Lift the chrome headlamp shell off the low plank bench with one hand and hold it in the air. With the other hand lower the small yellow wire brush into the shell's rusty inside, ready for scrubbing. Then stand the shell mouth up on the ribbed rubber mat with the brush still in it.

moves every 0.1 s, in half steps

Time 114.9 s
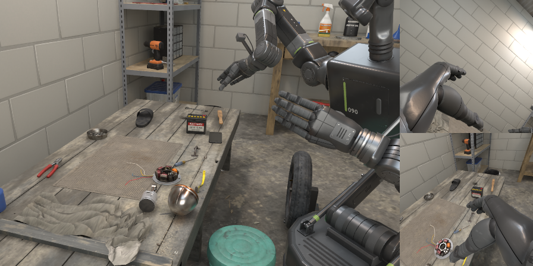C522 R520569562433574505503495600096t515488623i521606624m504606625r487607622l472604602e563499598 L556550430458496591582541539096t515512623i521394624m504394625r487393622l472396602e652615410

R502498499 L502498499
hold
Li501500500r500511501l500502501
Li502500500m501500500r500542494l502524507
Lm502500500r502564467l506554496
Lr503552448l507562468
Li501500500r502525456l504538454
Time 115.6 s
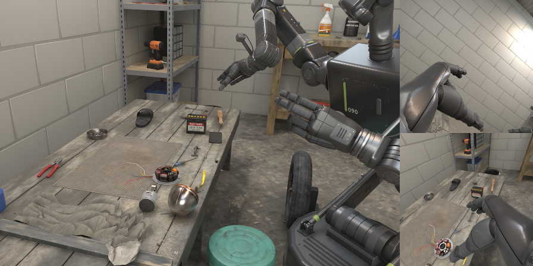C522 R520570562433574505503495600096t515488623i521606624m504606625r487607622l472604602e563499598 L556550430458496591582541539096t515512623i523394624m506394625r489457592l477449598e652615410

Ll502512462
Lr500500495l500500484
Lr500499495l501500495
hold
Ri501500500r500489501l500498501
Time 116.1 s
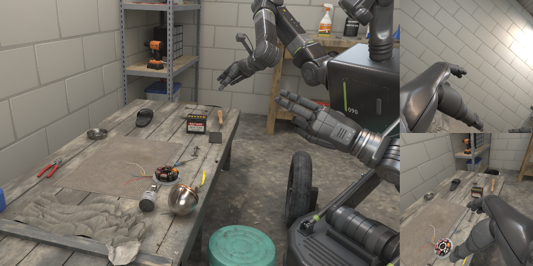C522 R520570562433574505503495600096t515488623i521606624m504606625r487607622l472604602e563499598 L556550430458496591582541539096t515512623i524395624m506394625r490460567l479461560e652615410

Ri502500500m501500500r500458494l502476507 Ll500500499
Rm502500500r502436467l506446496
Rm502500500r503448447l507438468
Ri501500500r502475456l504462454
Rl502488462
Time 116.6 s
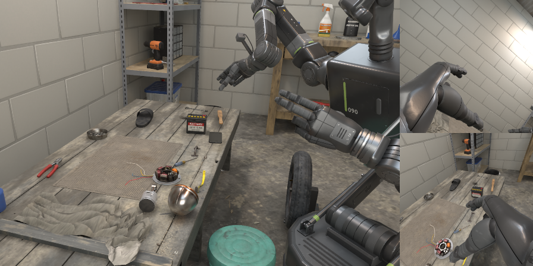C522 R520570562433574505503495600096t515488623i523606624m506606625r490539575l478538577e563499598 L556550430458496591582541539096t515512623i524395624m506394625r490460566l479461560e652615410

Rl500500484
Rr500501495l501500495
hold
R502504499496500499500
R503514497490502497500l500500499
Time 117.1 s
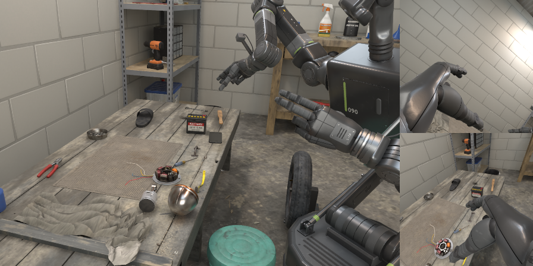C522 R520570562433574505503496600096t515488623i524605624m506606625r490540567l479539560e563499599 L556550430458496591582541539096t515512623i524395624m506394625r490460566l479461560e652615410

R506528494485504493500
R509540489477504489500
R511550483469506485500
R514558478464510483500e486540526
R518564473459512480500e484546527
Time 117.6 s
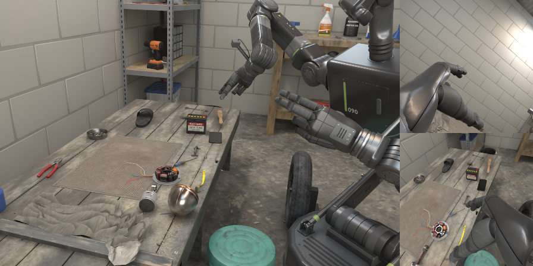C522 R522580558440580493507514599096t515488623i524605624m506606625r490540566l479539560e560507604 L556550430458496591582541539096t515512623i524395624m506394625r490460566l479461560e652615410

R524572464452516478500e484558533
R529574456447518474500e484570539
R535574448443522471500e485582541
R538570438438528468500e490588544
R542564431433534466500e497594541
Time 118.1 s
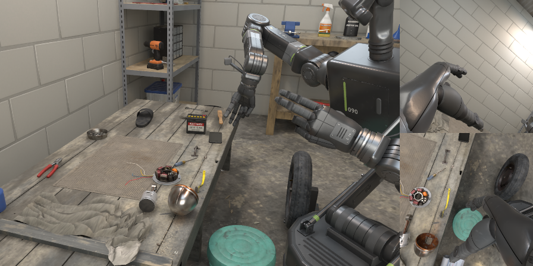C522 R530600544455581462534555577096t515488623i524605624m506606625r490540566l479539560e556525613 L556550430458496591582541539096t515512623i524395624m506394625r490460566l479461560e652615410

R544554424432538462500
R544544419429542459500
R539534417428548457500
R532522415427552453500
R523508418427556449500
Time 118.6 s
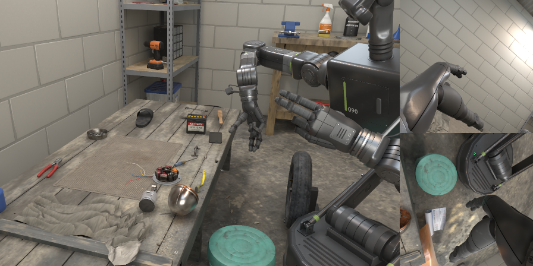C522 R539610525460565435572566522096t515488623i524605624m506606625r490540566l479539560e559551622 L555550430458496591582541539096t515512623i524395624m506394625r490460566l479461560e652615410

R512496424429560446500e547626520
R501490434432562443500e555620513
R487486445434564442500e563616506
R477484457433568441500e576616499
R466488476434568438500e584610492
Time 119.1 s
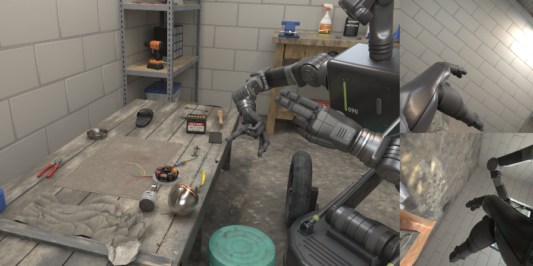C522 R538608507446543428582508443096t515488623i524605624m506606625r490540566l479539560e573581625 L556550430458496591582541539096t515512623i524395624m506394625r490460566l479461560e652615410

R457494492436568437500e588602486
R451504506441568438500e592596479
R451512519443566439500
R455522530446566440500
R461534541449564444500
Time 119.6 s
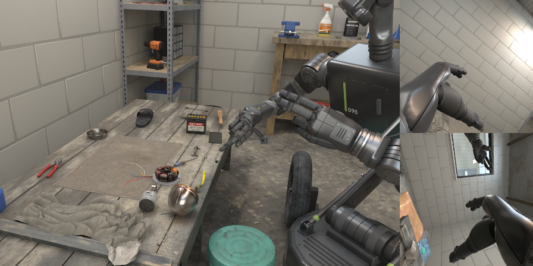C522 R526610509431543441531444423096t515488623i524605624m506606625r490540566l479539560e596604619 L555550430458496591582541539096t515512623i524395624m506394625r490460566l479461560e651615410

R466546548453562444500
R473554551456558447500
R482560553460554450500
R493564553464552455500e580532451
R500562551467548460500e570522457
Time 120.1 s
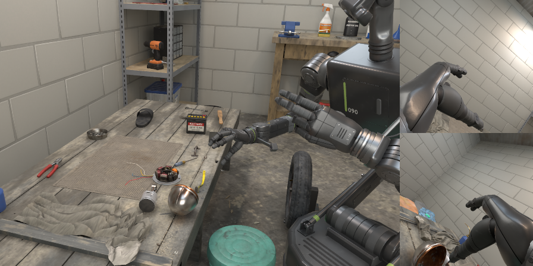C522 R519625523430559460458420457096t515488623i524605624m506606625r490540566l479539560e618615608 L556550430458496591582541539096t515512623i524395624m506394625r490460566l479461560e652615410

R507560544471544464500e562518460
R511556538476540466500
R515550533479534471500
R516542528483528476500
R516536522487522481500
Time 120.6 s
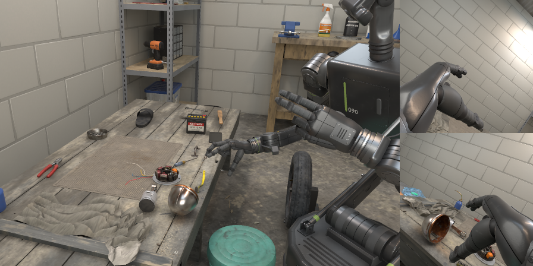C522 R522640533436570468428431493096t515488623i524605624m506606625r490540566l479539560e632618599 L556550430458496591582541539096t515512623i524395624m506394625r490460566l479461560e651615410

R512526517488518485500e520502485
R510516511493512492500e512500492
Re503500497
hold
R500498500
hold
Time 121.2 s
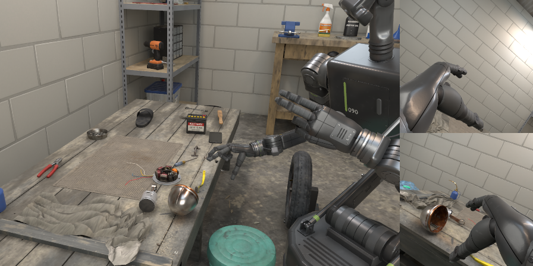C522 R524644535438573470423436503096t515488623i524605624m506606625r490540566l479539560e635618596 L556550430458496591582541539096t515512623i524395624m506394625r490460566l479461560e651615410

hold
hold
hold
R503496501
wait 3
R485498518507504496500t500505501i500491501m500494500
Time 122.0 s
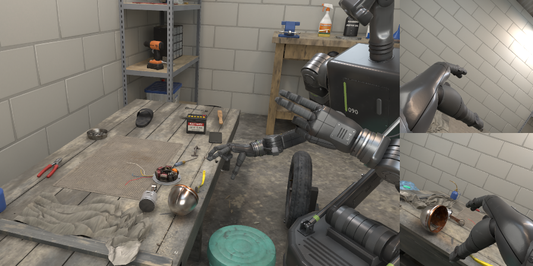C522 R524644536438573471423436503096t515488623i524605624m506606625r490540566l479539560e635618596 L556550430458496591582541539096t515512623i524395624m506394625r490460566l479461560e651615410

R470500536512508492500t500511501i500486501m500489500
R454500556517512488500t500511501i500486500m500488500
R449500568520516485500t500513500i500489500m500488500
R447496573523518480500t500512500i500488500m500488500e413472560
R451496572520518478500t500513500i500487500m500488500e414468553
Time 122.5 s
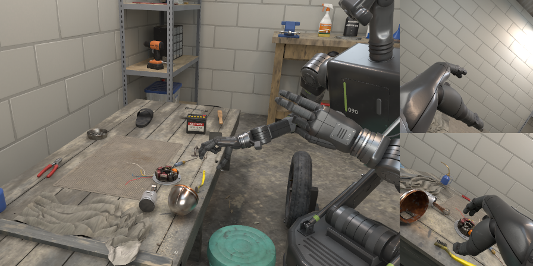C522 R512645552447584490416447503064t515506624i524583625m506587625r490540566l479539560e619614609 L556550430458496591582541539096t515512623i524395624m506394625r490460566l479461560e651615410

R458494563516516480500t500513500i500488500m500488500
R466496554513514483500t500511500i500488500m500488500 L503498501
R474496541510510486500t500510500i500495500m500488500
R481496530507508489500t500509500i500495500m500495500
R491496516t500502500i500498500m500495500
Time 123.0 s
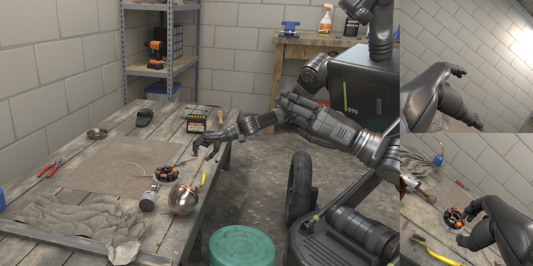C522 R505645564458591503410458508034t515522624i524570625m506572625r490540566l479539560e605608616 L556550430458496591582541539096t515512623i524395624m506394625r490460566l479461560e652615410

Rt500503500
R503498501502500499500t500502499i500498499m500497499
Rt501510498i499495499m500495498r500501498l500501498
R502498499500500500500t500501500i500499500m500499500r500501500l501500500
R502504499499500496500t500505500i500498500m500498500r500500499l500500499
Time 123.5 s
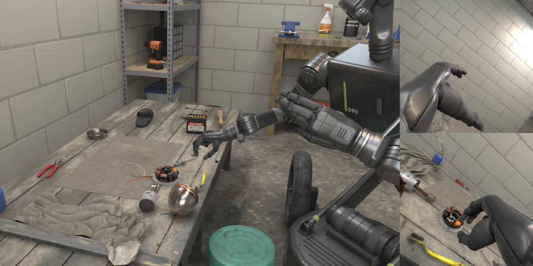C522 R505645564458591504409458507023t516528623i523566625m506567624r490540565l479539558e605608616 L556550430458496591582541539096t515512623i524395624m506394625r490460566l479461560e652615410

R502516499498500488500t499496501i501503501m500502501r500500501l500500501
R502532499499500479500
R503544501498500471500e457484511
R504552501497500465500i500501500m500501500e451480511
R503552501496500463500
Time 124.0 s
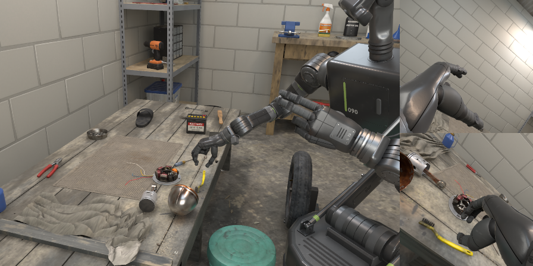C522 R506656564480598501402480508030t515525624i524569626m506569625r490540566l478539559e597605618 L556550430458496591582541539096t515512623i524395624m506394625r490460566l479461560e652615410

R504556501497500465500
R504562501498498469500
R504560501499498477500
R503552501500500487500
R502542499
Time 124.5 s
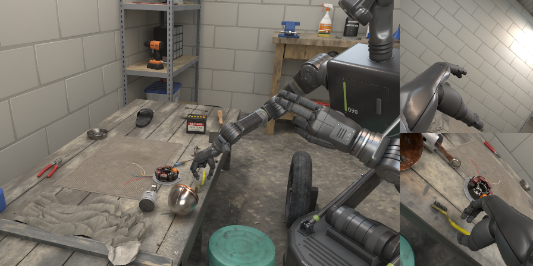C522 R508670564500600500400500508030t515524624i524569625m506569625r490540566l478539559e589606615 L555550430458496591582541539096t515512623i524395624m506394625r490460566l479461560e652615410

R502536499
R500524500
R500510500
hold
Rt501501500
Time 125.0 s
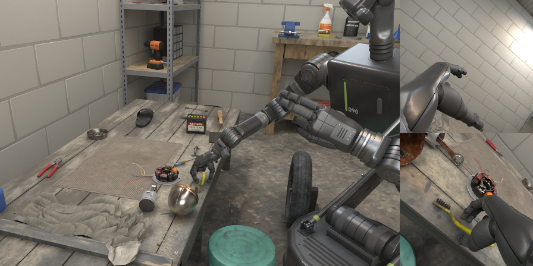C522 R507674564500600500400500508031t514523624i524568625m506569625r490540566l478539559e590608613 L556550430458496591582541539096t515512623i524395624m506394625r490460566l479461560e652615410

Ri500501500
Rt501502500
R504504501
R504500501500500500500t501503500i500498500m500498500
Rt501505500i500496500m500496500
R503500501m500496500
Rt500504500i500495500m500496500
Rt500505500i500496500m500496500
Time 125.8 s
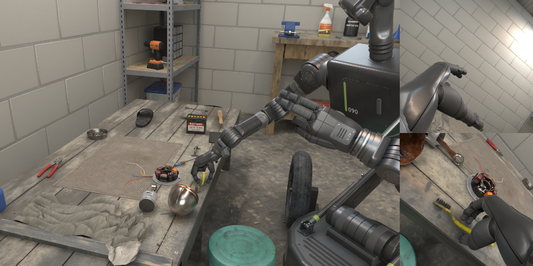C522 R507674564500600500400500508024t515526624i524565625m506565625r490540566l478539559e590608614 L556550430458496591582541539096t515512623i524395624m506394625r490460566l479461560e652615410

Ri500496500m500496500
Rt500506500i500495500m500496500
Rt500506500i500495500m500496500
Rt500507499i500495500m500496500
Rt501508499i500495500m500495500
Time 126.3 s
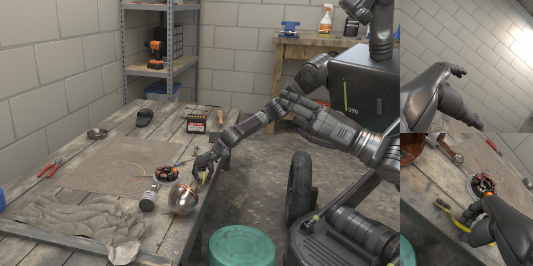C522 R508674564501600500400501508013t514530625i524558625m506559625r490540566l478539559e590608614 L556550430458496591582541539096t515512623i524395624m506394625r490460566l479461560e652615410

Rt501508499i500495500m500495500
Ri500495500m500495500
Rt500502500i500499500m501500500
Rt501506498i499498499m500499499r500500499
Rt501511497i499496498m500497498r500500497l501500498
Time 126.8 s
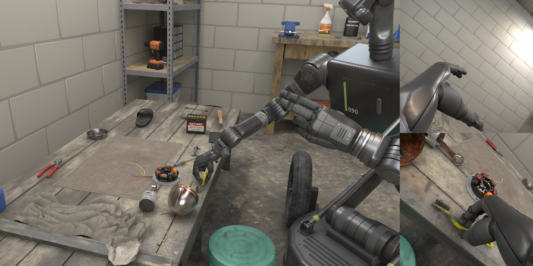C522 R507674564500600500400500508007t515533625i524555626m506555625r490540566l478539559e590608614 L556550430458496591582541539096t515512623i524395624m506394625r490460566l479461560e652615410

Rt501514495i498494497m499495497
R503496501t501512496r500500497l501500497 L500500500t500497501i500506501m500503500
R503474501t501513496i498494498m500495498r500500497 L495510504497498492500t500492501i500511501m500508500
R500444500i499493498l501500498e488474519 L488522508497494484500t500488501i500514501m500512500
R489414493494506500500r500500497l500500498e478468522 L482534510494490477500t500489500i500512500m500512500
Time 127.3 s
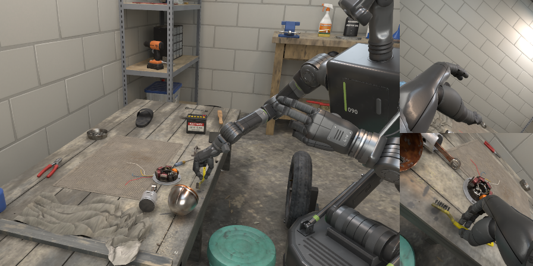C522 R507667564500600500400500508005t515535624i524554626m507555625r490540561l479540556e589606615 L554553431456501590584536541082t515502624i524408626m506404625r490460566l479461560e653614408

R479400488487512498500 L475544513495490472500t500489500i500511500m500512500
R466398480478518497500m499494497r500501497l500500498 L470552512493488468500t500487500i500511500m500512500
R457402473472522497500 L469554515493488467500t500486500i500511500m500512500
R453408463469526496500r500501497l500501498 L467556515493488467500t500488500i500511500m500512500
R453414455469528496500 L465556516493486467500t500489500i500505500m500512500
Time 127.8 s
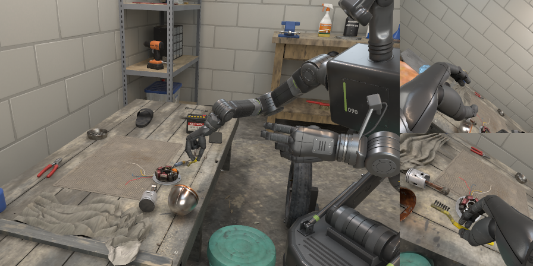C522 R497643556501597478404507526005t515535624i524554626m506555625r490541558l478540553e581603615 L545568434450519584587514548046t515484624i524425626m506422625r490460566l479461560e654610403

R455422442468528494500 L463560515493486467500t500492500i500505500m500505500
R457430430470526493500r500501499l500501499 L461560516493484467500t500498500i500503500m500505500
R461438416470526493500 L458564514495484466500t500498500
R462448409473526495500 L457564517495484466500t500498499i500503499m500503499r500500499
R466458400473524495500t502512497r499501499l500501499 L455568516495484466500t500499500i500501500m501501500
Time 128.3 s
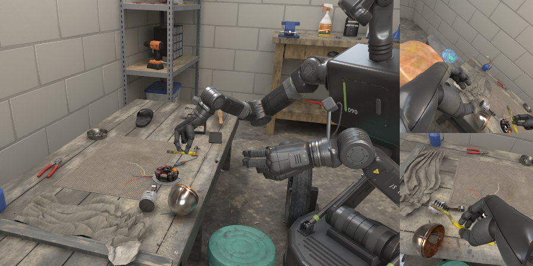C522 R486628536498589454413521544005t515535624i524554626m506555625r490542556l478541552e566609599 L534585438448539576580492559034t515478624i524429625m506429625r490460566l479461560e645609405

R469466397475524494500e447518406 L453568516495482468500t500498500i500502500m500501500
R473476391477524493500 L451572517495480468500t500495500i500503500m500503500r500500498l500499499
R476482388477524495500 L451572517495480468500t500499500i500499500m500499500r500500501l501500500
R481492388479522495500 L448574516498480469500t500501500m500499500r500500501
R484498387481522494500 L448576516498480471500l500500501
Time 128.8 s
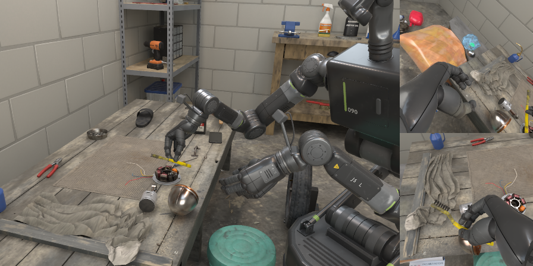C522 R479623507492578438425536555005t515535625i524554626m506555625r490543556l478542551e555613574 L520605442449555566564473572033t515477624i524429625m506429625r490460566l479461559e632609413

R487506388483522493500 L448578516500478470500
R490512385484522495500 L448578516503478472500e441478526
R494518386484522495500 L448578516505476471500e443474526
R498524389485522494500 L453576510505476473500e445478536
R503532391487522492500e504492412 L458572512511478475500
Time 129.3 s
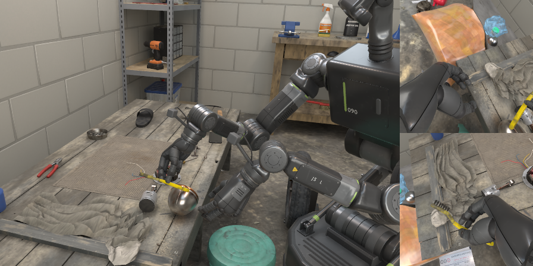C522 R476628478483569430439548563005t515535625i524554626m506555625r490543556l478542551e553614548 L507626445452565559540456580034t515478624i524428625m506429625r490460566l478461560e617606422

R507540398487522492500e496484432 L465564510512478479500
R516546410489522493500e493480454 L475554508513480483500
R518548430494522494500e491482467 L484542508513484487500
R519540451496518495500e492486475 L489528506509488490500
R516532467496514495500e499492477 L493520504508492493500e482488510
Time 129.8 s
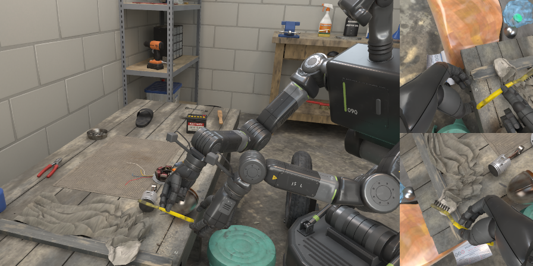C522 R479640459475566429454556569005t515535625i524554626m506555625r490543556l478542551e552610536 L501638447452565559522444580034t515478624i524428625m506429625r490460566l478461560e609604431

R509514482 L496508501e490488501
L500502500502498499500
R503500501
Rt503513496
hold
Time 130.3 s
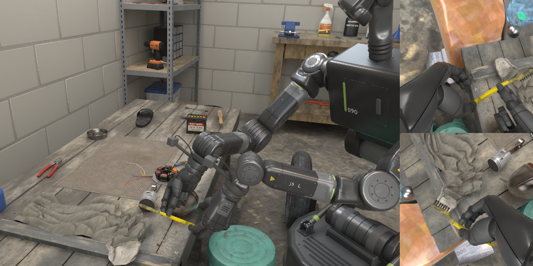C522 R480641457474565429455557569005t515535625i524554626m506555625r490543556l478542551e552610535 L501639447452564560521442579034t515478624i524428625m506429625r490460566l478461560e608602431

hold
hold
L504494499
hold
L504494499
hold
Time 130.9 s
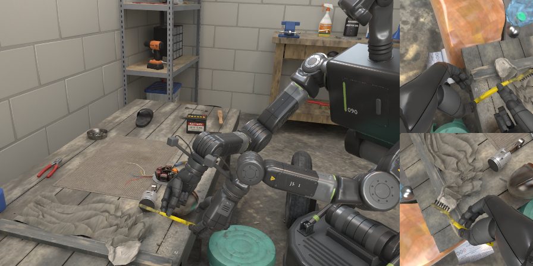C522 R480641457474565429455557569005t515535625i524554626m506555625r490543556l478542551e552610535 L501638447452564560521442579034t515478624i524428625m506429625r490460566l478461560e609602431

hold
hold
L493514515500498500500e488490508
L483530529500496500500e480484515
L475540538500496500500e470476523
L473540539498496501500e467472526
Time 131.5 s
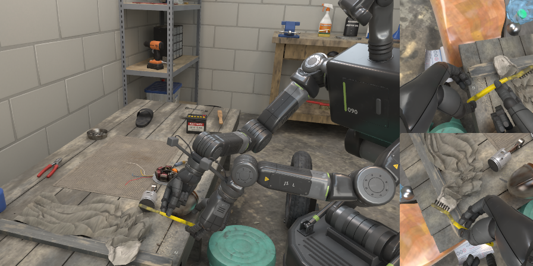C522 R480641457474565429455557569005t515535625i524554626m506555625r490543556l478542551e552610535 L498644452451565559519442579034t515478624i524428625m506429625r490460566l478461560e605600433

L477532531e469470526
L483524523e472476524
L491510511e482484515
hold
hold
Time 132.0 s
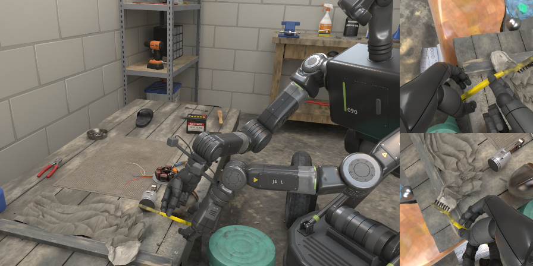C522 R480641457474565429455557569005t515535625i524554626m506555625r490543556l478542551e552610535 L493650457450565558519443580034t515478624i524428625m506429625r490460566l478461560e600595437

Lt500497500i500503500m500502500
Lt500495500i500505500m500505500
Li500505500
Lt500496500i500505500m500505500
Lt500496500i500505500m500505500
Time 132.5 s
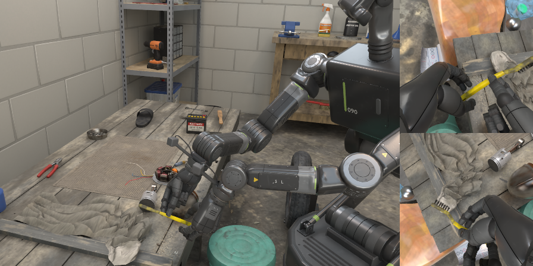C522 R480641457474565429455557569005t515535625i524554626m506555625r490543556l478542551e552610535 L494650457451565558519443580024t515473624i524434625m506434625r490460566l478461560e600595437

Li500505500m500505500
Lt500496500i500505500m500505500
Lt500497500i500505500m500505500
Lt500496500i500505500m500505500
Lt500496500i500506500m500505500
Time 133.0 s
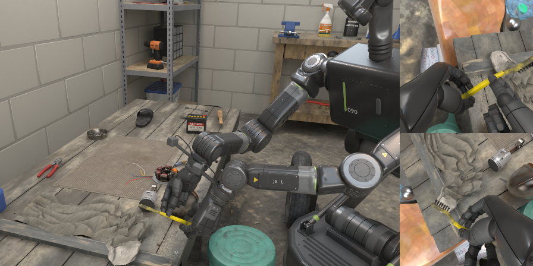C522 R480641457474565429455557569005t515535625i524554626m506555625r490543556l478542551e552610535 L494650457451565558519443580011t515468624i524442626m506442625r490460566l478461560e600595437

Lt500496500i500506500m500505500
Lt500501500m500501500
Lt500495499i499502499m500502499r500500499l501500499
Lt500490497i499503498m500503498r500500497l501500498
R503496501500502500500 Lt501486495i499504497m500505497l501500497
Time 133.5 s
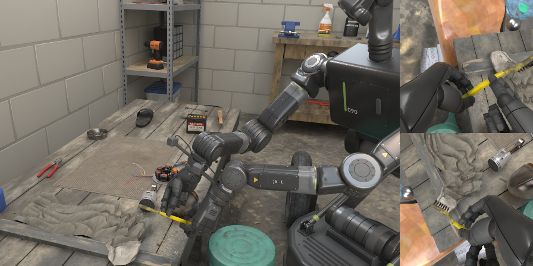C522 R480641457474565429455557569005t515535625i524554626m506555625r490543556l478542551e552610535 L494650457451565558519443580008t515467625i524444626m506444626r490460565l479461559e600595437

Lt501488496i499505498r500500497
Lt501488496i499507498m499506497r500500497l501500497
Lr500500497
Lr500500497l500500498
Lr500500497l500500498
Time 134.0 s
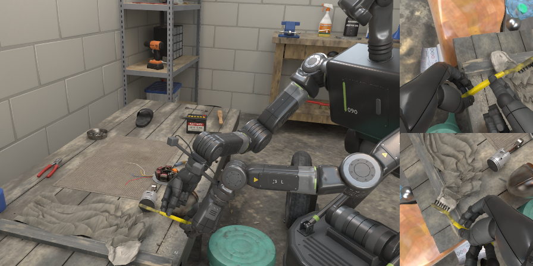C522 R480641457474565429456557569005t515535625i524554626m506555625r490543556l478542551e552610534 L494650457451565558519443580006t515466624i524445626m506444625r490460561l479461555e600595437

Rt501506498i499497499m500498499
Rt500499500i500499500m500499500 Lt501488497r500499497l500499498
Ri500501500m500501500
Rt500499500i500502500m500502500
Rt500498500i500503500m500503500 Lm500506498r500499499l500499499
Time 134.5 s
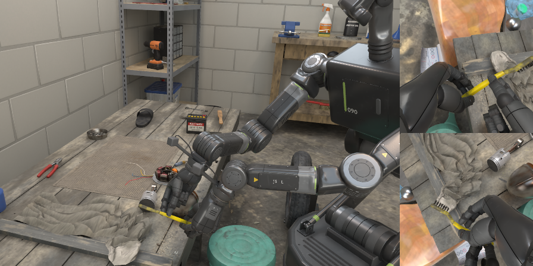C522 R480641457474565429456557569008t515533625i524555626m507556625r490543556l478542551e552610534 L494650457451565558519443580006t515466624i524445626m506444625r490460557l478460552e600595437

Rt500497500i500503500m500503500
Rt500493500i500510500m500508500r500500503l501498502
Rt500495500m500508500r500499503l500499502 Lr499499499l500499499
Rr500498507l500499504
Rr500499504l500499503
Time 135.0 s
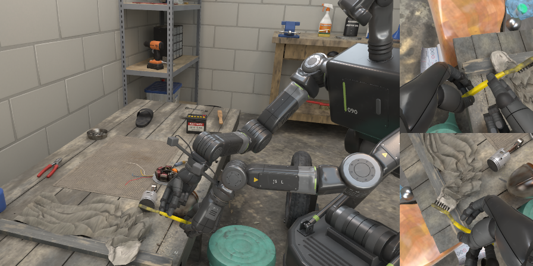C522 R480641457474565429456557569024t515527625i524566626m507565625r490541559l478541553e552610534 L494650457451565558519443580006t515466625i524445626m506445625r490458556l478458551e600595437

Rl501498505
Rr500500502l501499504
Rl501499504
Rr500500502
R505488509t500496500i499504500m500504500r500500502
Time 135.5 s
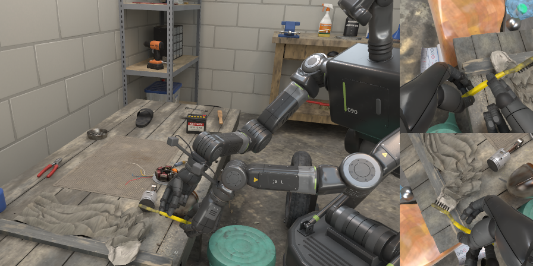C522 R480641457474565429456557569025t515527625i524566626m507566625r490541564l479539559e552610534 L494650457451565558519443580006t515466625i524445626m506445625r490458556l478458551e600595437

R511472526i499505500m500505500
R516460547503496503500
R518456566507492508500r500499501
R520462576513486514500
R517470581519482519500e494508582
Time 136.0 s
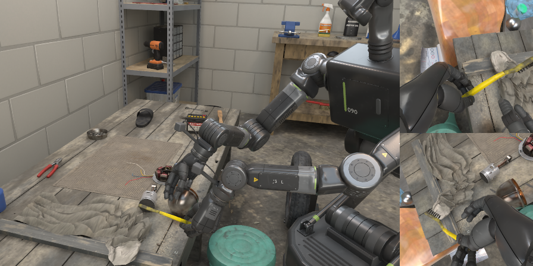C522 R483634468473567430452553569033t515523625i523571626m507571625r490540565l479539560e553613546 L494649457451565558519443580006t515466625i524445626m506445625r490458556l478458551e600595437

R515476580522478522500t500496500i500503500m500503500e494502587
R516478577524478521500t500491500i500509500m500509500e497496584
R520476569524478521500t500487500i500512500m500513500e501492578
R521476562524478521500e502490573
R523480560524478521500i500505499e502488573
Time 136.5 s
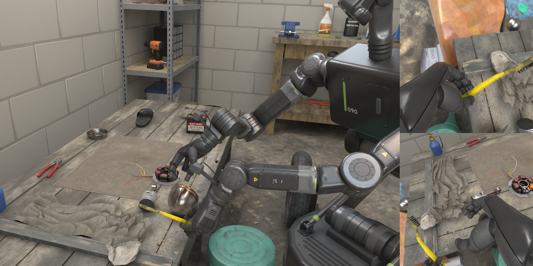C522 R487628488472575440431529567053t515513625i523581626m507581626r490540566l479539560e552612567 L494649457451565558519443580006t515466625i524445626m506445625r490458556l478458551e600595437

R523482555524478521500e503484571
R524486551526478521500e504480566
R525490548526478521500e506478566 Lt502487496m500505498r500499500
R526500546526478521500
R526508546525476519500
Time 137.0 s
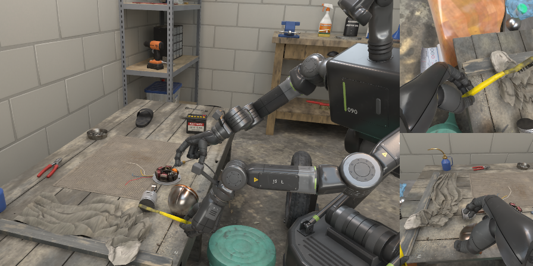C522 R493626503468582453415498553060t515509625i523584625m507584625r490540566l479539560e554608585 L494650457451565558519443580006t516466625i524445626m506445625r490458556l478458551e600595437

R524518547525478519500
R522530552527478518500
R519542549524480515500
R514548548522480514500
R511546538518484511500e514476542
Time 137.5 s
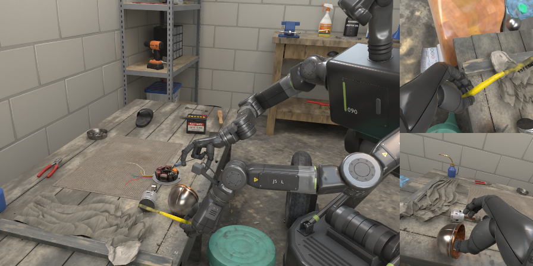C522 R498635516464586465409475533060t515509625i523584625m507584625r490540566l479539560e559601601 L494650457451565558519443580006t516466625i524445626m506445626r490457556l478458551e600595437

R509540533515488507500
R507524521508494506500
R503510509
hold
R502498499500500500500
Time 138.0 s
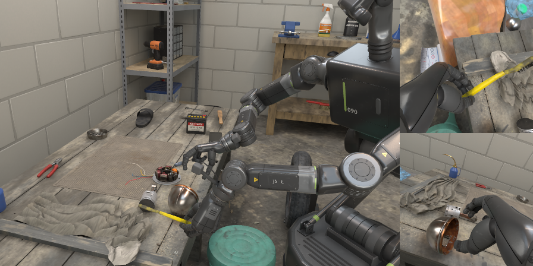C522 R499641521462587469408469526060t515509625i523584625m507584625r490540566l479539560e561599605 L494650457451565558519443580006t516466625i524445626m506445626r490457556l478458551e600595437

R502496499
hold
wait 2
R502494499
Li498507497m500504498
hold
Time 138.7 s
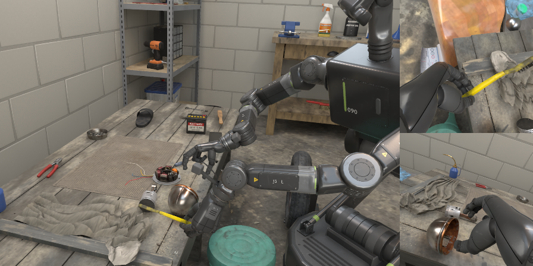C522 R499641521462587469408470526060t515509625i523584625m507584625r490540566l479539560e561598605 L494650457451565558519443580006t516466625i524445625m507445625r490457556l478458551e600595437

hold
hold
Rt500495500i500508500m500503500r500500501
Rt499480498i500523495m499515498r500502515l500499505
Rt499466491i499537487m498531491r497525542l499507529
Rt500465486i498535484m498539485r495565545l495541545
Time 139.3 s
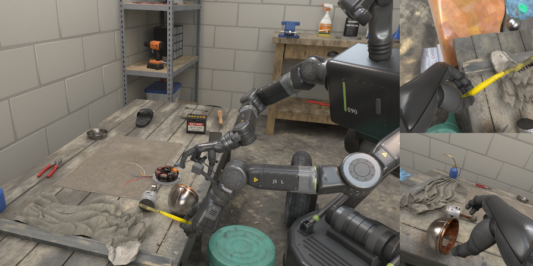C522 R499641521462587469408470526096t514491623i523606621m506599623r490542584l479537568e561598605 L494650457451565558519443580006t516466625i524445625m507445625r490457556l478458551e600595437

Rt499474484i498521488m498528487r495587521l489578525
Rt500486489i499511492r500567498l490578495
Rt501494494m499507495l496547479
Rt502497497m500504497r502510495l501514488
R499502498t501503503i500498502m500498503r501499502l503500500
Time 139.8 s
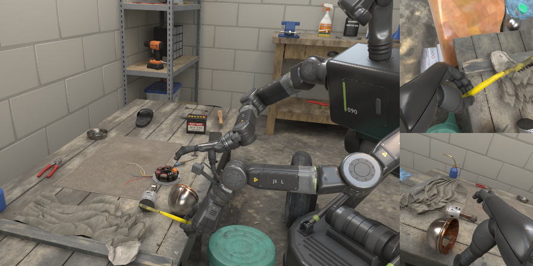C522 R499641521462587469408470526096t515464607i522629607m504630609r487629606l469622586e561598605 L494650457451565558519443580006t516466625i524445625m507445625r490457556l478458551e600595437

R492522490i500495504m500495504r501496504l501499502
R483546482t500504504m500495504r501495504
R476568472t500504504i500496504m500496504r500496504l500499502
R471578470t500504503i500497503r500497502l501498502e503544453
R474572473t500502502i500501500m501500500l501498502e501536453
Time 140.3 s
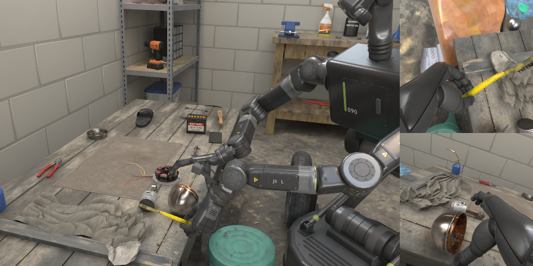C522 R494654516462587469408470526096t515470613i521624612m504624615r488624611l471620590e562606598 L494650457451565558519443580006t516466625i524445625m507445625r490457556l478458551e600595437

R478554478t500505502i499498501m500497500e500528462
R483544482t500499499i500499501m500499500e501524466
R485536486t500502500i500497501m500498501
R491518492t500508504i500495503m500497502
Rt500515508i500491504m500495502
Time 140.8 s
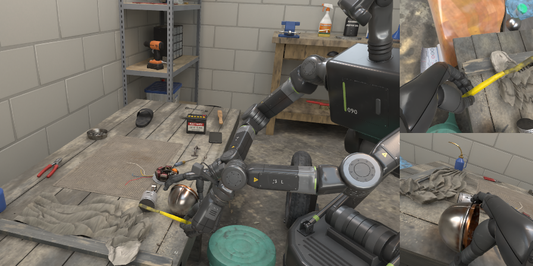C522 R489665512462587469408470526096t515472613i521621613m504622615r488623611l472618592e562612591 L494650457451565558519443580006t516466625i524445625m507445625r490457556l478458551e600595437

R502498499t500511506i500494503r500495504l500497503
Rt500505502i500498501m500499500r500497503l500499501
Rt500488493i500507497m500505498r500501499l500502498
Rt500487493 Lt502486495i498506498
hold
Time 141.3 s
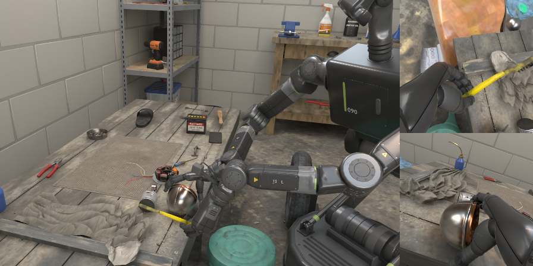C522 R489665512462587469408470526096t515475615i521620614m504621615r488622612l472618591e562612590 L494650457451565558519443580006t516466625i524445625m507445625r490457556l478458551e600595437

hold
R502498499
hold
hold
hold
Rt501505503i500495503m500495503r500496503l500495505
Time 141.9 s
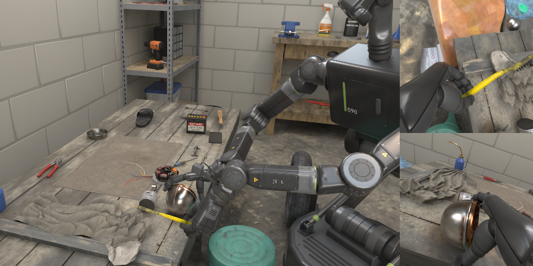C522 R489666512462587469408470526096t514472614i521622614m504623615r488623611l471619591e562612590 L494650457451565558519443580006t516465624i523444626m507444625r490457556l478458551e600595437

hold
Ri500496503m500495503r500496503l500495505
Ri500502499m500496503r500496503l500495504
Rt500501501m500501500r500496503l500495504
Rt500501501m500502499r500496503
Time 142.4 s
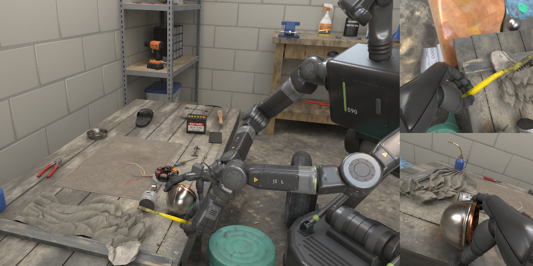C522 R489665512462587469408469526096t515477617i521620615m504618619r488617616l471611598e562612590 L494650457451565558519443580006t516465624i523444626m507444625r490457556l478458551e600595437

Rt500502501r500496503l500496503
Rt500503502r500495503l501493504
Rt500503502r500495503l501493504
Rt500503502r500495503
Rr500495502l500500501
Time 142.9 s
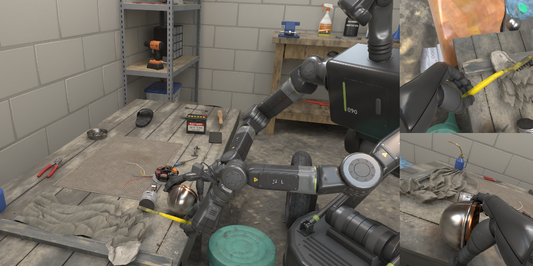C522 R489666512462587469408470526096t515481619i521621615m504620617r488610620l472602603e562612590 L494650457451565558519443580006t516465624i523444626m507444625r490457556l478458551e600595437

Rt500502501r500495501
Rt500505503r500495501
Rr500494500l500496502
Rt500506502i500498501m500498501r500509496l499505497
Rt500519504i500491504m500494502l499512492
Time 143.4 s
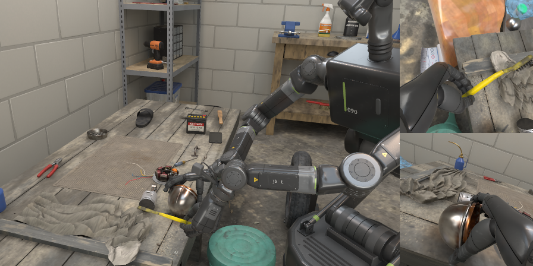C522 R489666512462587469408470526096t515485622i521620615m504620617r487606620l472599605e562612590 L494650457451565558519443580006t516465624i523444626m507444625r490457556l478458551e600595437

Rt500532503i499485506m500491502
Rt501536502i499482507m500489503r500497501l500506496
Rm500491503
Rt501526501i500485505m500490503
hold
Rt500526500
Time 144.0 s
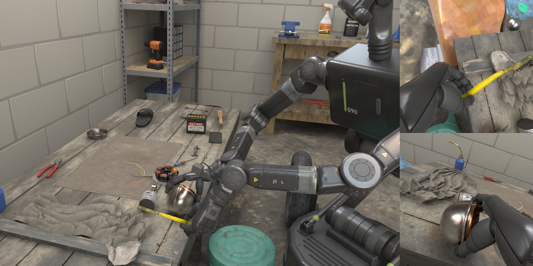C522 R489665512462587469408470526096t516499625i521613618m504615619r487612618l472610599e562612590 L494650457451565558519443580006t516465624i523444626m507444625r490457556l478458551e600595437

Rt499527500 Lt501487496i499507498
hold
hold
R503476501 L496480508495506504500
R502452499 L493460515488512508500e492478488
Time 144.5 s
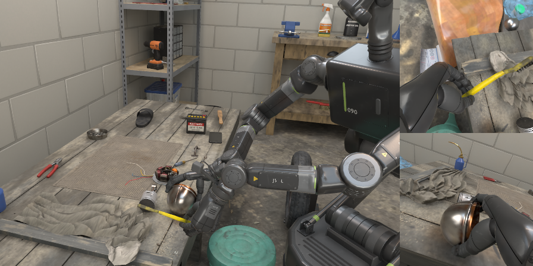C522 R490663512462587469408470526096t515499624i521613618m504615619r487611619l472610599e562611591 L493648458451565558521445581006t516465624i524444626m507444625r490457556l478458551e600595437

R501428497503498503500 L486438522481518513500e485460480
R506422494506494506500 L484428520477522514500e480448477
R511426490512488511500 L479424520475524513500e475440483
R514434485518482515500 L475420515473524514500e472432486
R511450483520476516500 L474420511473524514500e474428492
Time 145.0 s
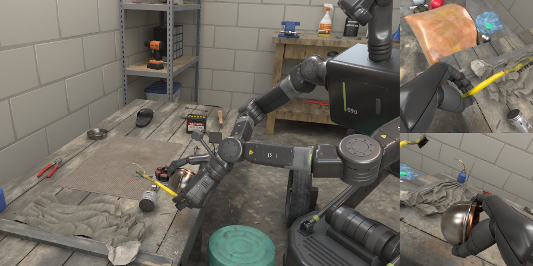C522 R491646510458587474409460514096t515498624i522612618m504615619r487612619l472610599e558606594 L487630462454572552543466584006t516465624i524444626m507444625r490457556l478458551e596582431

R507458485522474516500 L475420507470526512500e477434500
R507468489522476516500i499488504r501497501 L476424504470526510500e482446508
R507472489520476514500 L476428504470524512500e483456512
R503478490520474514500 L475432502470522512500
R502480493520472514500 L477434501470524510500
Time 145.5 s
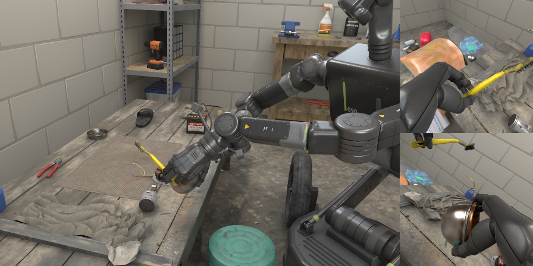C522 R492640507452585480415449485096t515498624i521612618m504615619r487612618l472610599e555601597 L481613463456580542562493578006t516465624i524444626m507444625r490457556l478458551e591568432

R502482493520472514500 L478436503470524510500
R502484493519474512500 L480438503470524510500
R502486493519474512500 L482444504470524510500
R501486496519474512500 L485448505470524510500
R501488496519472512500 L487452505470522510500
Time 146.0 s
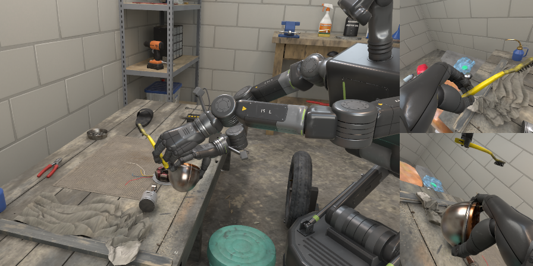C522 R491637506447583483428445457096t515498624i522612618m504615619r487612619l472610599e553595600 L475599464457586528577518561006t516465624i524444626m507444625r490457556l478458551e589560435

R499488496519472512500 L487456505469522509500
R499490498519472512500 L489458506469524509500
R499490498519474512500t501529500i498489503 L492462509469524509500
R501492497519474512500e488472508 L494466508472524510500
R501492497517472513500 L495470510471524508500
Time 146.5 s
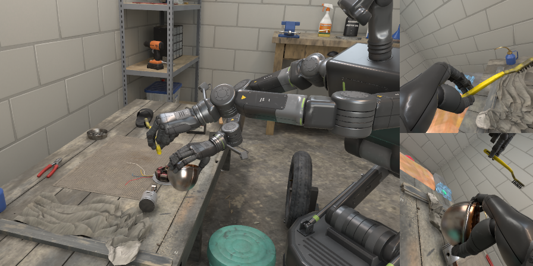C522 R491635505442580483448448433096t515498624i521612618m504615619r487612619l472610599e551588603 L472591465455588514585538536006t516465624i524444626m507444625r490457556l478458551e588555436

R500492500519472512500 L495472510469524509500
R502492499519472512500 L498474513469524509500
R499490498517472513500 L501480515471524508500
R502494499517472511500 L502484512471524508500e500504500
R500494500519472512500 L505488513469526509500e497506499
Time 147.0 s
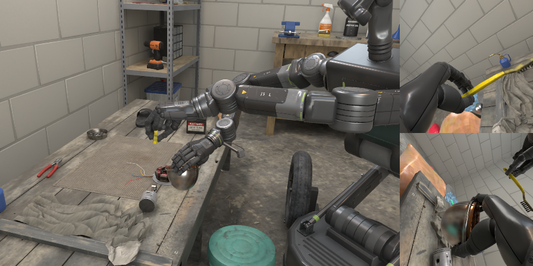C522 R490635505438576481472456415096t515498625i521612618m504615619r487612619l472610599e549582606 L471586468451587500587549506006t516465624i524444626m507444625r490457556l478458551e588552436

R500494500519472512500 L507490514469526509500
R502492499517472513500 L508490516471524508500
R503492501517472511500 L509494520470524506500e500508500
R503492501517472511500 L511500520470524506500e500512500
R501492502519472512500 L512506521470526506500e501514497
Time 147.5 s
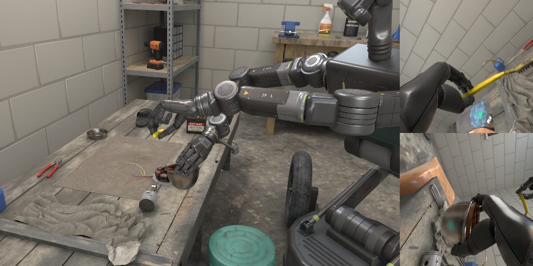C522 R490634505435573477499469405096t515498625i521612618m504615619r487612619l472610599e547575606 L472585472444582489582551473006t516465624i524444626m507444625r490457556l478458551e589553434

R503494501519472512500 L513506521471526508500e501512497
R504494501517470513500 L516510522470526506500e501512497
R503492501517470511500t499529500i499490504r501496501 L519510523470526506500e501514497
R503494501517472511500 L519512525470524506500e501512497
R503492501517474511500 L517514524471524508500
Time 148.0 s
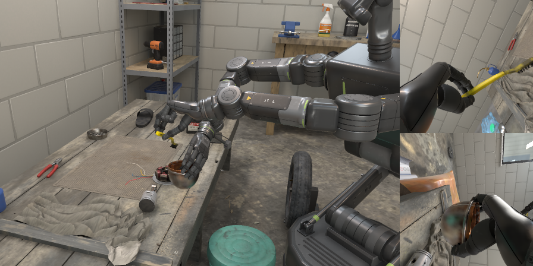C522 R490633505434569471526485405096t515498625i520612618m504615619r487611618l472610599e543565604 L475588478436575481569545443006t516465624i524444626m507444625r490457556l478458551e590556433

R503494501517476511500 L515512520472522505500e500500500
R501492502514480510500 L515510518476520504500e500506500
R503494501511484507500 L514506516482516504500e501510502
R503496501508486506500 L510506511486514503500e501506502
R503494501506490504500t498533501i500483507m501484505r501497501l500499501 L509502508490510501500e499498504
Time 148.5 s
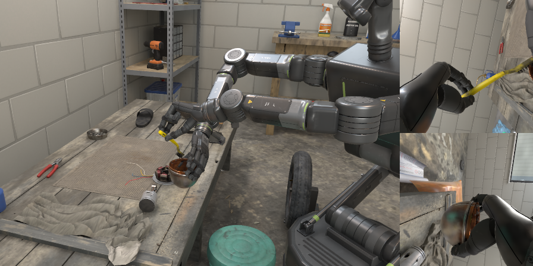C522 R490632505434568468541497409096t515498625i520612618m504615619r487611618l472610599e539556601 L477590482431569478558536427006t516465624i524444626m507444625r490457556l478458551e590557432

Rt498536501i500482507l500494504 Le498498505
hold
Rt500538501m500486503
hold
hold
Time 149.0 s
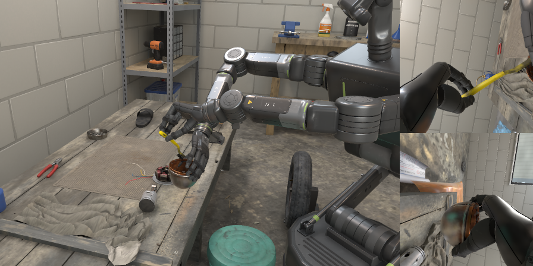C522 R490632505434568468542498409096t514497625i522614619m505615622r488612618l472604602e539555601 L477591482430568478557534425006t516465624i524444626m507444625r490457556l478458551e590557432

hold
hold
Rt502538501r501495502
L506496500
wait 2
Rm499486502r501494502
L503498501
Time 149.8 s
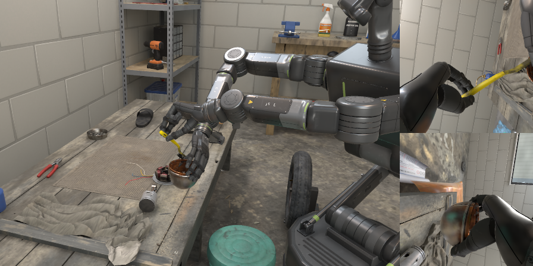C522 R490632505434568468542498409096t516497625i521614619m505615622r488612619l472604602e539555601 L477591482431569478557534425006t516465624i524444626m507444625r490457556l478458551e590557431

L507508502499504503500
L515526506498508507500
L517546507500510506500
L510556509503506503500
L505556509506502498500
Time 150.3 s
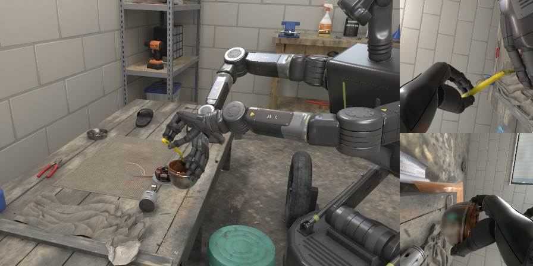C522 R490632505434568468542498409096t516497625i521614619m504615622r488612619l472604602e539555601 L479599483427566482552536423006t516465624i524444626m507444625r490457556l478458551e591565430

L503554509507502496500
Rt499538500i499482506m500486502r501493502 L504546507507502496500
L504540507505500496500
L504538507505500496500
L502534506506500498500
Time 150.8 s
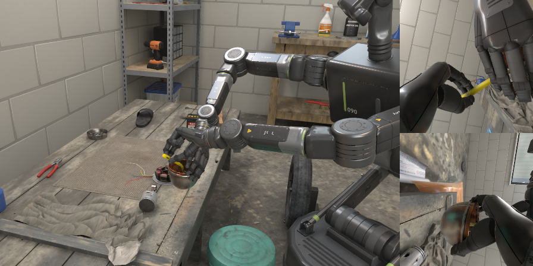C522 R490632505434568468542498409096t516498625i521614619m504615621r487612619l472604602e539555601 L479611486430570486553538424006t516465624i524444626m507444625r490457556l478458551e592572434

L503528503504500499500
Rt498537500r501492503
hold
hold
Rt497537500m500486502r502490503 Lt500494498i500503499m500502499
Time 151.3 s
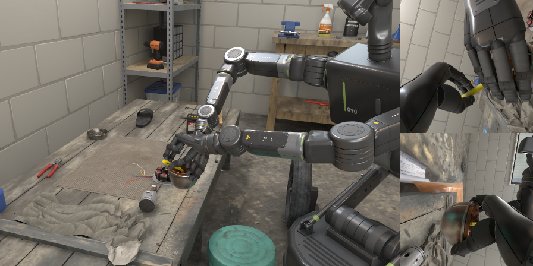C522 R490632505434568468542498409096t516498625i521614619m504615621r487612619l472604602e539555601 L479615486430571487553539425006t516465624i524444626m507444625r490457556l478458551e592575435

Lt500501500i500501500m500501500
Li500499500m500499500
Lt500501500i499498500m500498500
Lt500501500i500497500m500497500
Lt500502500i500497500m500497500
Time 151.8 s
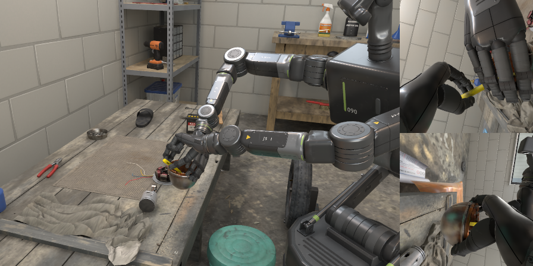C522 R490632505434568468542498409096t515498625i521613620m504615621r488612619l472604602e539555601 L479615486430571487553539425011t515468624i523442626m507442626r490457556l478458551e592575435

Lt500508500i500490500m500491500r500500503l501502502
Li500490500m500490500r500501504l500501503
Lt500505500r500502507l501502506
Lt500501500l500501504
Li500499499r500499503
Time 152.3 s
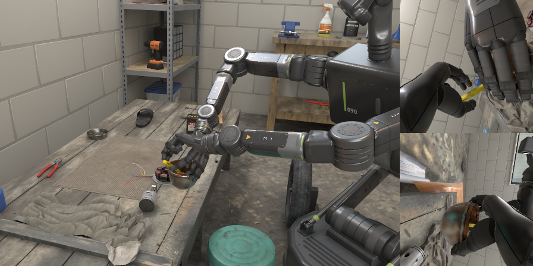C522 R490632505434568468542498409096t515498625i521613620m504615621r487612619l472604602e539555601 L479615486430571487553539425028t515475625i524432626m507431626r490459563l478460556e592575435

Lm499500500r500500502l500500502
L511486501t500504500i500496500m499497500r500500502
L525466504i500496500r500501503
R502494499 L538446506r500500501l501500501e508480463
L544436506r500501501e509474459
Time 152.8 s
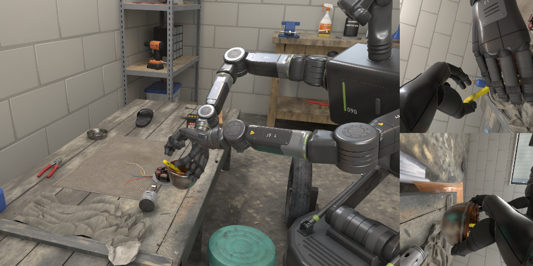C522 R490632505434568468542498409096t515498625i521613620m504615621r487612619l472604602e539555601 L483610487430571487553539425035t515478625i524428625m506428626r490459566l478460558e593573430

Rt497538500i499483505m501487502r502489503 L542440507
L534452505l500501501
L522468503
L511482502
hold
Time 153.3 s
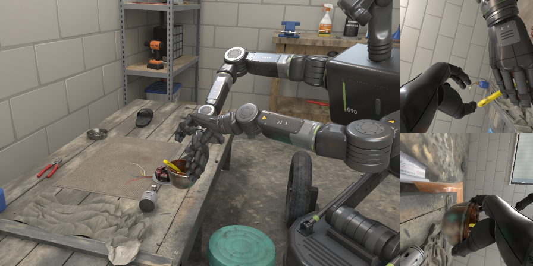C522 R490632505434568468542498409096t514498625i522612620m504615621r487612619l472604602e539555601 L490600488430570487553539425036t515479624i524428625m506428626r490460566l478461559e595569424

hold
hold
R497502522500508500500 L520484489t500502500i500498500m500497500
R490506550500520500500 L537468479t500508500i500492500m500492500
R482512578500530500500t499539500i499485505r502488503 L554454467t500513500i500487500m500487500
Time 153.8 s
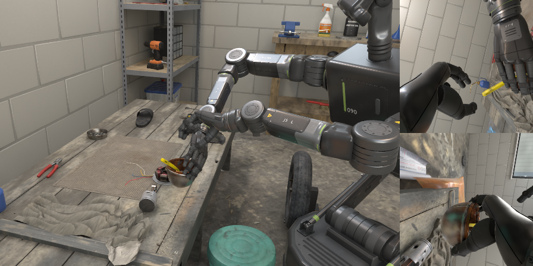C522 R488634512432568474534498406096t514498625i522612620m504615621r487612619l472604602e541556603 L494596486430570487553539425045t515483625i524423625m506423626r490460566l478461560e597568420

R480514589499534498500 L562448466t500515500i500485500m500485500
R476518597499538498500 L562450464i500490500
R475516600500540500500 L555456468
R472514598500540500500 L542464475
R469510595498540501500 L531472481
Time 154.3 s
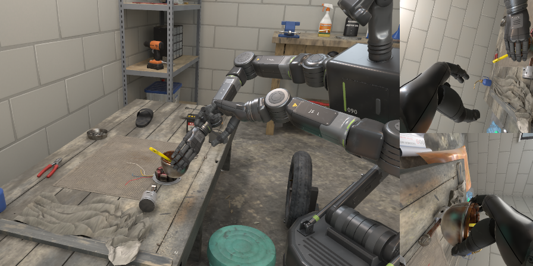C522 R482639538428569497501497400096t514498625i522613620m504616621r487612619l472604602e552561615 L507586478430570487553539425070t515496625i524411625m506410626r490460566l478461560e605563407

R464506593497542499500 L518484490
R464504591499542498500t500539500i498485505m500488502 Le503486497
R462498585499540498500 L502496499
R460496588500540500500
R457494585498542501500
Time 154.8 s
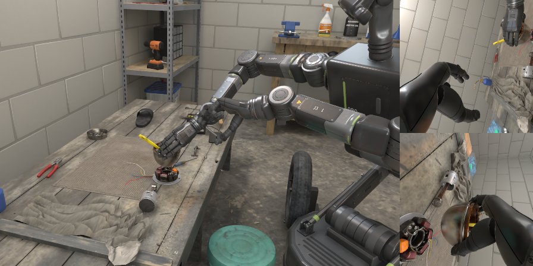C522 R472640562432570522465496406096t515498625i521613620m504616621r487612619l472604602e556560619 L509584477430571487553539425070t515496624i524411625m506410626r490460566l478461560e607561405

R453490584497542499500
R449486585497540499500
R446484590499538498500
R447488592497534499500
R448492594497528499500
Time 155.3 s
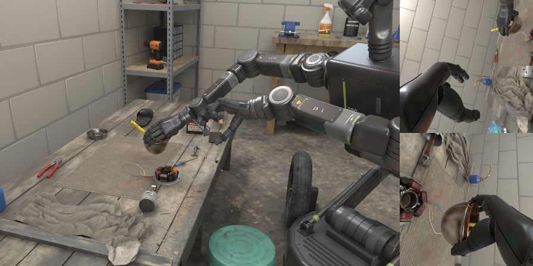C522 R458638585444572541437495423096t515498625i521613620m504616621r487612619l472604602e556560619 L509584477430571487553539425070t515496624i524411625m506410626r490460566l478461560e607561405

R453500597497520499500
R460506598499514498500
R471518601499506498500
R479526598497500499500i498486505r503487504
R484534596497496499500
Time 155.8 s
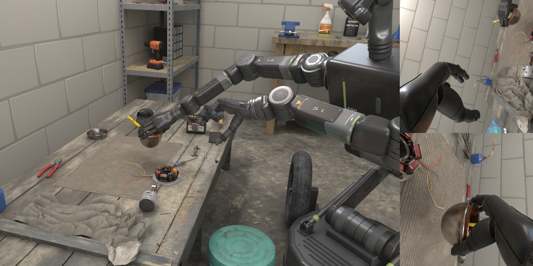C522 R449644611449574544431495428096t515498625i521614620m504616621r487612619l472604602e554563617 L509584477430571487553539425070t515496624i524411625m506410626r490460566l478461560e607561405

R489540591499496498500
R495546572t498538500r503486504
R499550547500498500500
R503548520
R503538508
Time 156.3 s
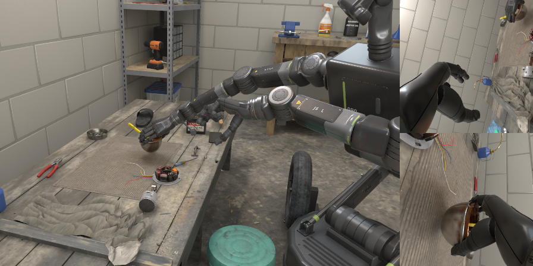C522 R448656624449575542433496426096t515498625i521614619m504616621r487612620l472604602e552576611 L509585477430571487553539425070t515496624i524411625m506410626r490460566l478461560e607561405

R503532501
R504528499
R503518497
hold
Rt498539500m501489501r503485504
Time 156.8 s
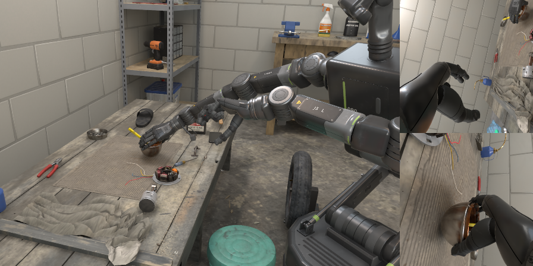C522 R448662624449575542433496426096t515498625i521614619m504616621r487612620l472604602e550582606 L509584477430571487553539425070t515496624i524411625m506410626r490460566l478461560e607561405

R504496499
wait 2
Rt499531501i499488504m501491502r502490503
Rt499512502i499495502m500497501r501495502
Rt500499500i500501500m500501500r500501500
Rt500499499i500501499m500501499r500501499l500501499
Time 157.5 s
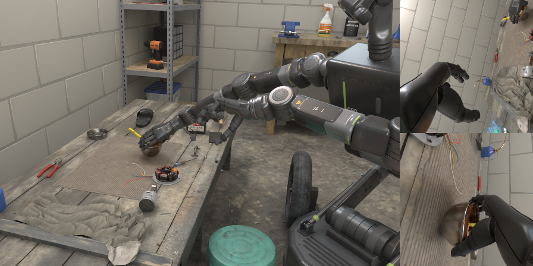C522 R448662624449575542433496426096t514495625i521617618m504618620r487614620l472604602e550583606 L509585477430571487553539425070t515496624i524411625m506410626r490460566l478461560e607561405

Rt500499499i500501499m500502498r500502499l500502498
Rt500499499i500501499m500502498r500502498l500504498
Rt500494497i500505496m500504496r501505496l500507495
Rt500484494i500510493m500508493r501507494l499513490
Rt503478490i500509492m500508493r500511491
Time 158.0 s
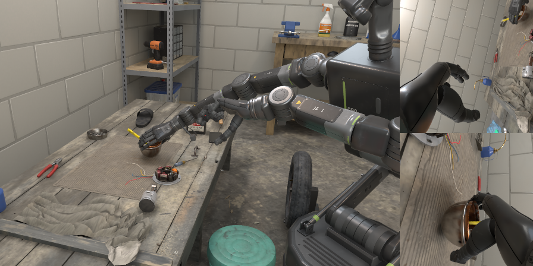C522 R448662624449575542433496426096t515490622i521621615m504622616r488618615l472612597e550583606 L509585477430571487553539425070t515496624i524411625m506410626r490460566l478461560e607561405

Rt501480490i500506495m500504496r500507494l499509492
Rt501488492i500500499m500500499r500504496l499504495
Rt498495496m500499501
R504494499i500498502m500499501
R510480492t499499499l500502498
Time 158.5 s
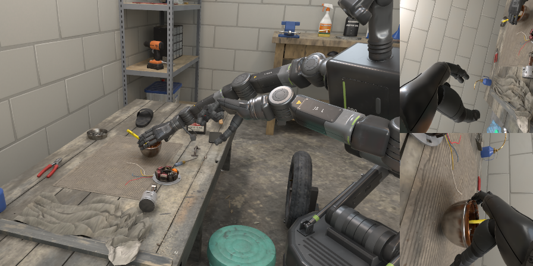C522 R448662624449575542433496426096t515469612i521625611m504626612r487626609l471619591e550582606 L509585477430571487553539425070t515496624i524411625m506410626r490460566l478461560e607561405

R519462487
R526448483
R529444479
R532440476500506500500
R535432473500514500500
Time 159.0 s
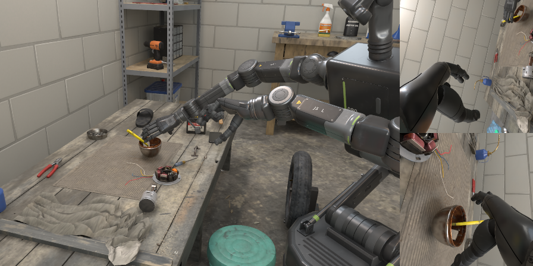C522 R454649619450575544431496428096t515468611i521624612m504625613r487626609l471621588e557570618 L509585477430571487553539425070t515496624i524411625m506410626r490460566l478461560e607561405

R536424469500522500500
R535418467500528500500
R532424470500530500500
R529436475500526500500
R526452483499520498500e503464501 Le495500504
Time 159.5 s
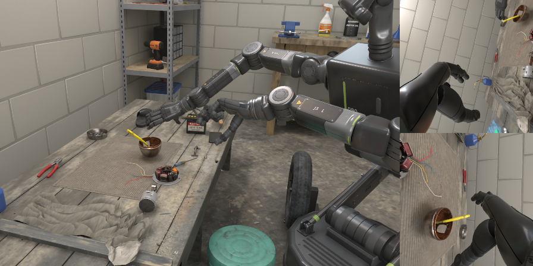C522 R462632612461575554416496446096t515468611i521624612m504625613r487626609l471621588e560551623 L509585477430571487553539425070t515496624i524411625m506410626r490460566l478461560e607561405

R519464487500516500500
R510478492
R506490498
hold
hold
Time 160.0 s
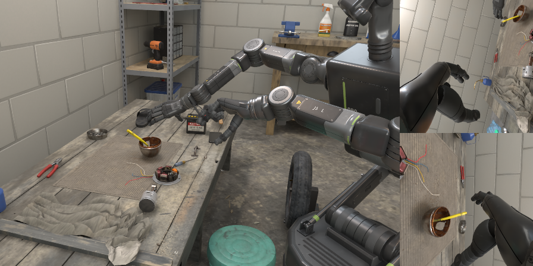C522 R463628611464575556413496450096t515468611i521624612m504625613r487626609l471621588e561548623 L509584477430571487553539425070t515496624i524411625m506410626r490460566l478461560e607561405

hold
hold
hold
hold
hold
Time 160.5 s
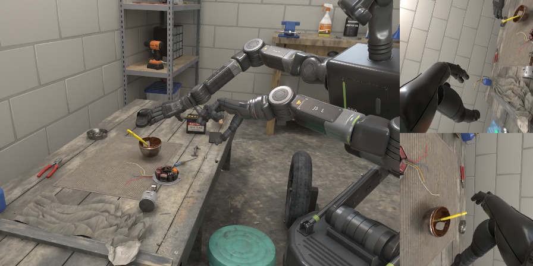C522 R463628611464575556413496450096t515468611i521624612m504625613r487626609l471621588e561548623 L509584477430571487553539425070t515496624i524411625m506410626r490460566l478461560e607561405

done
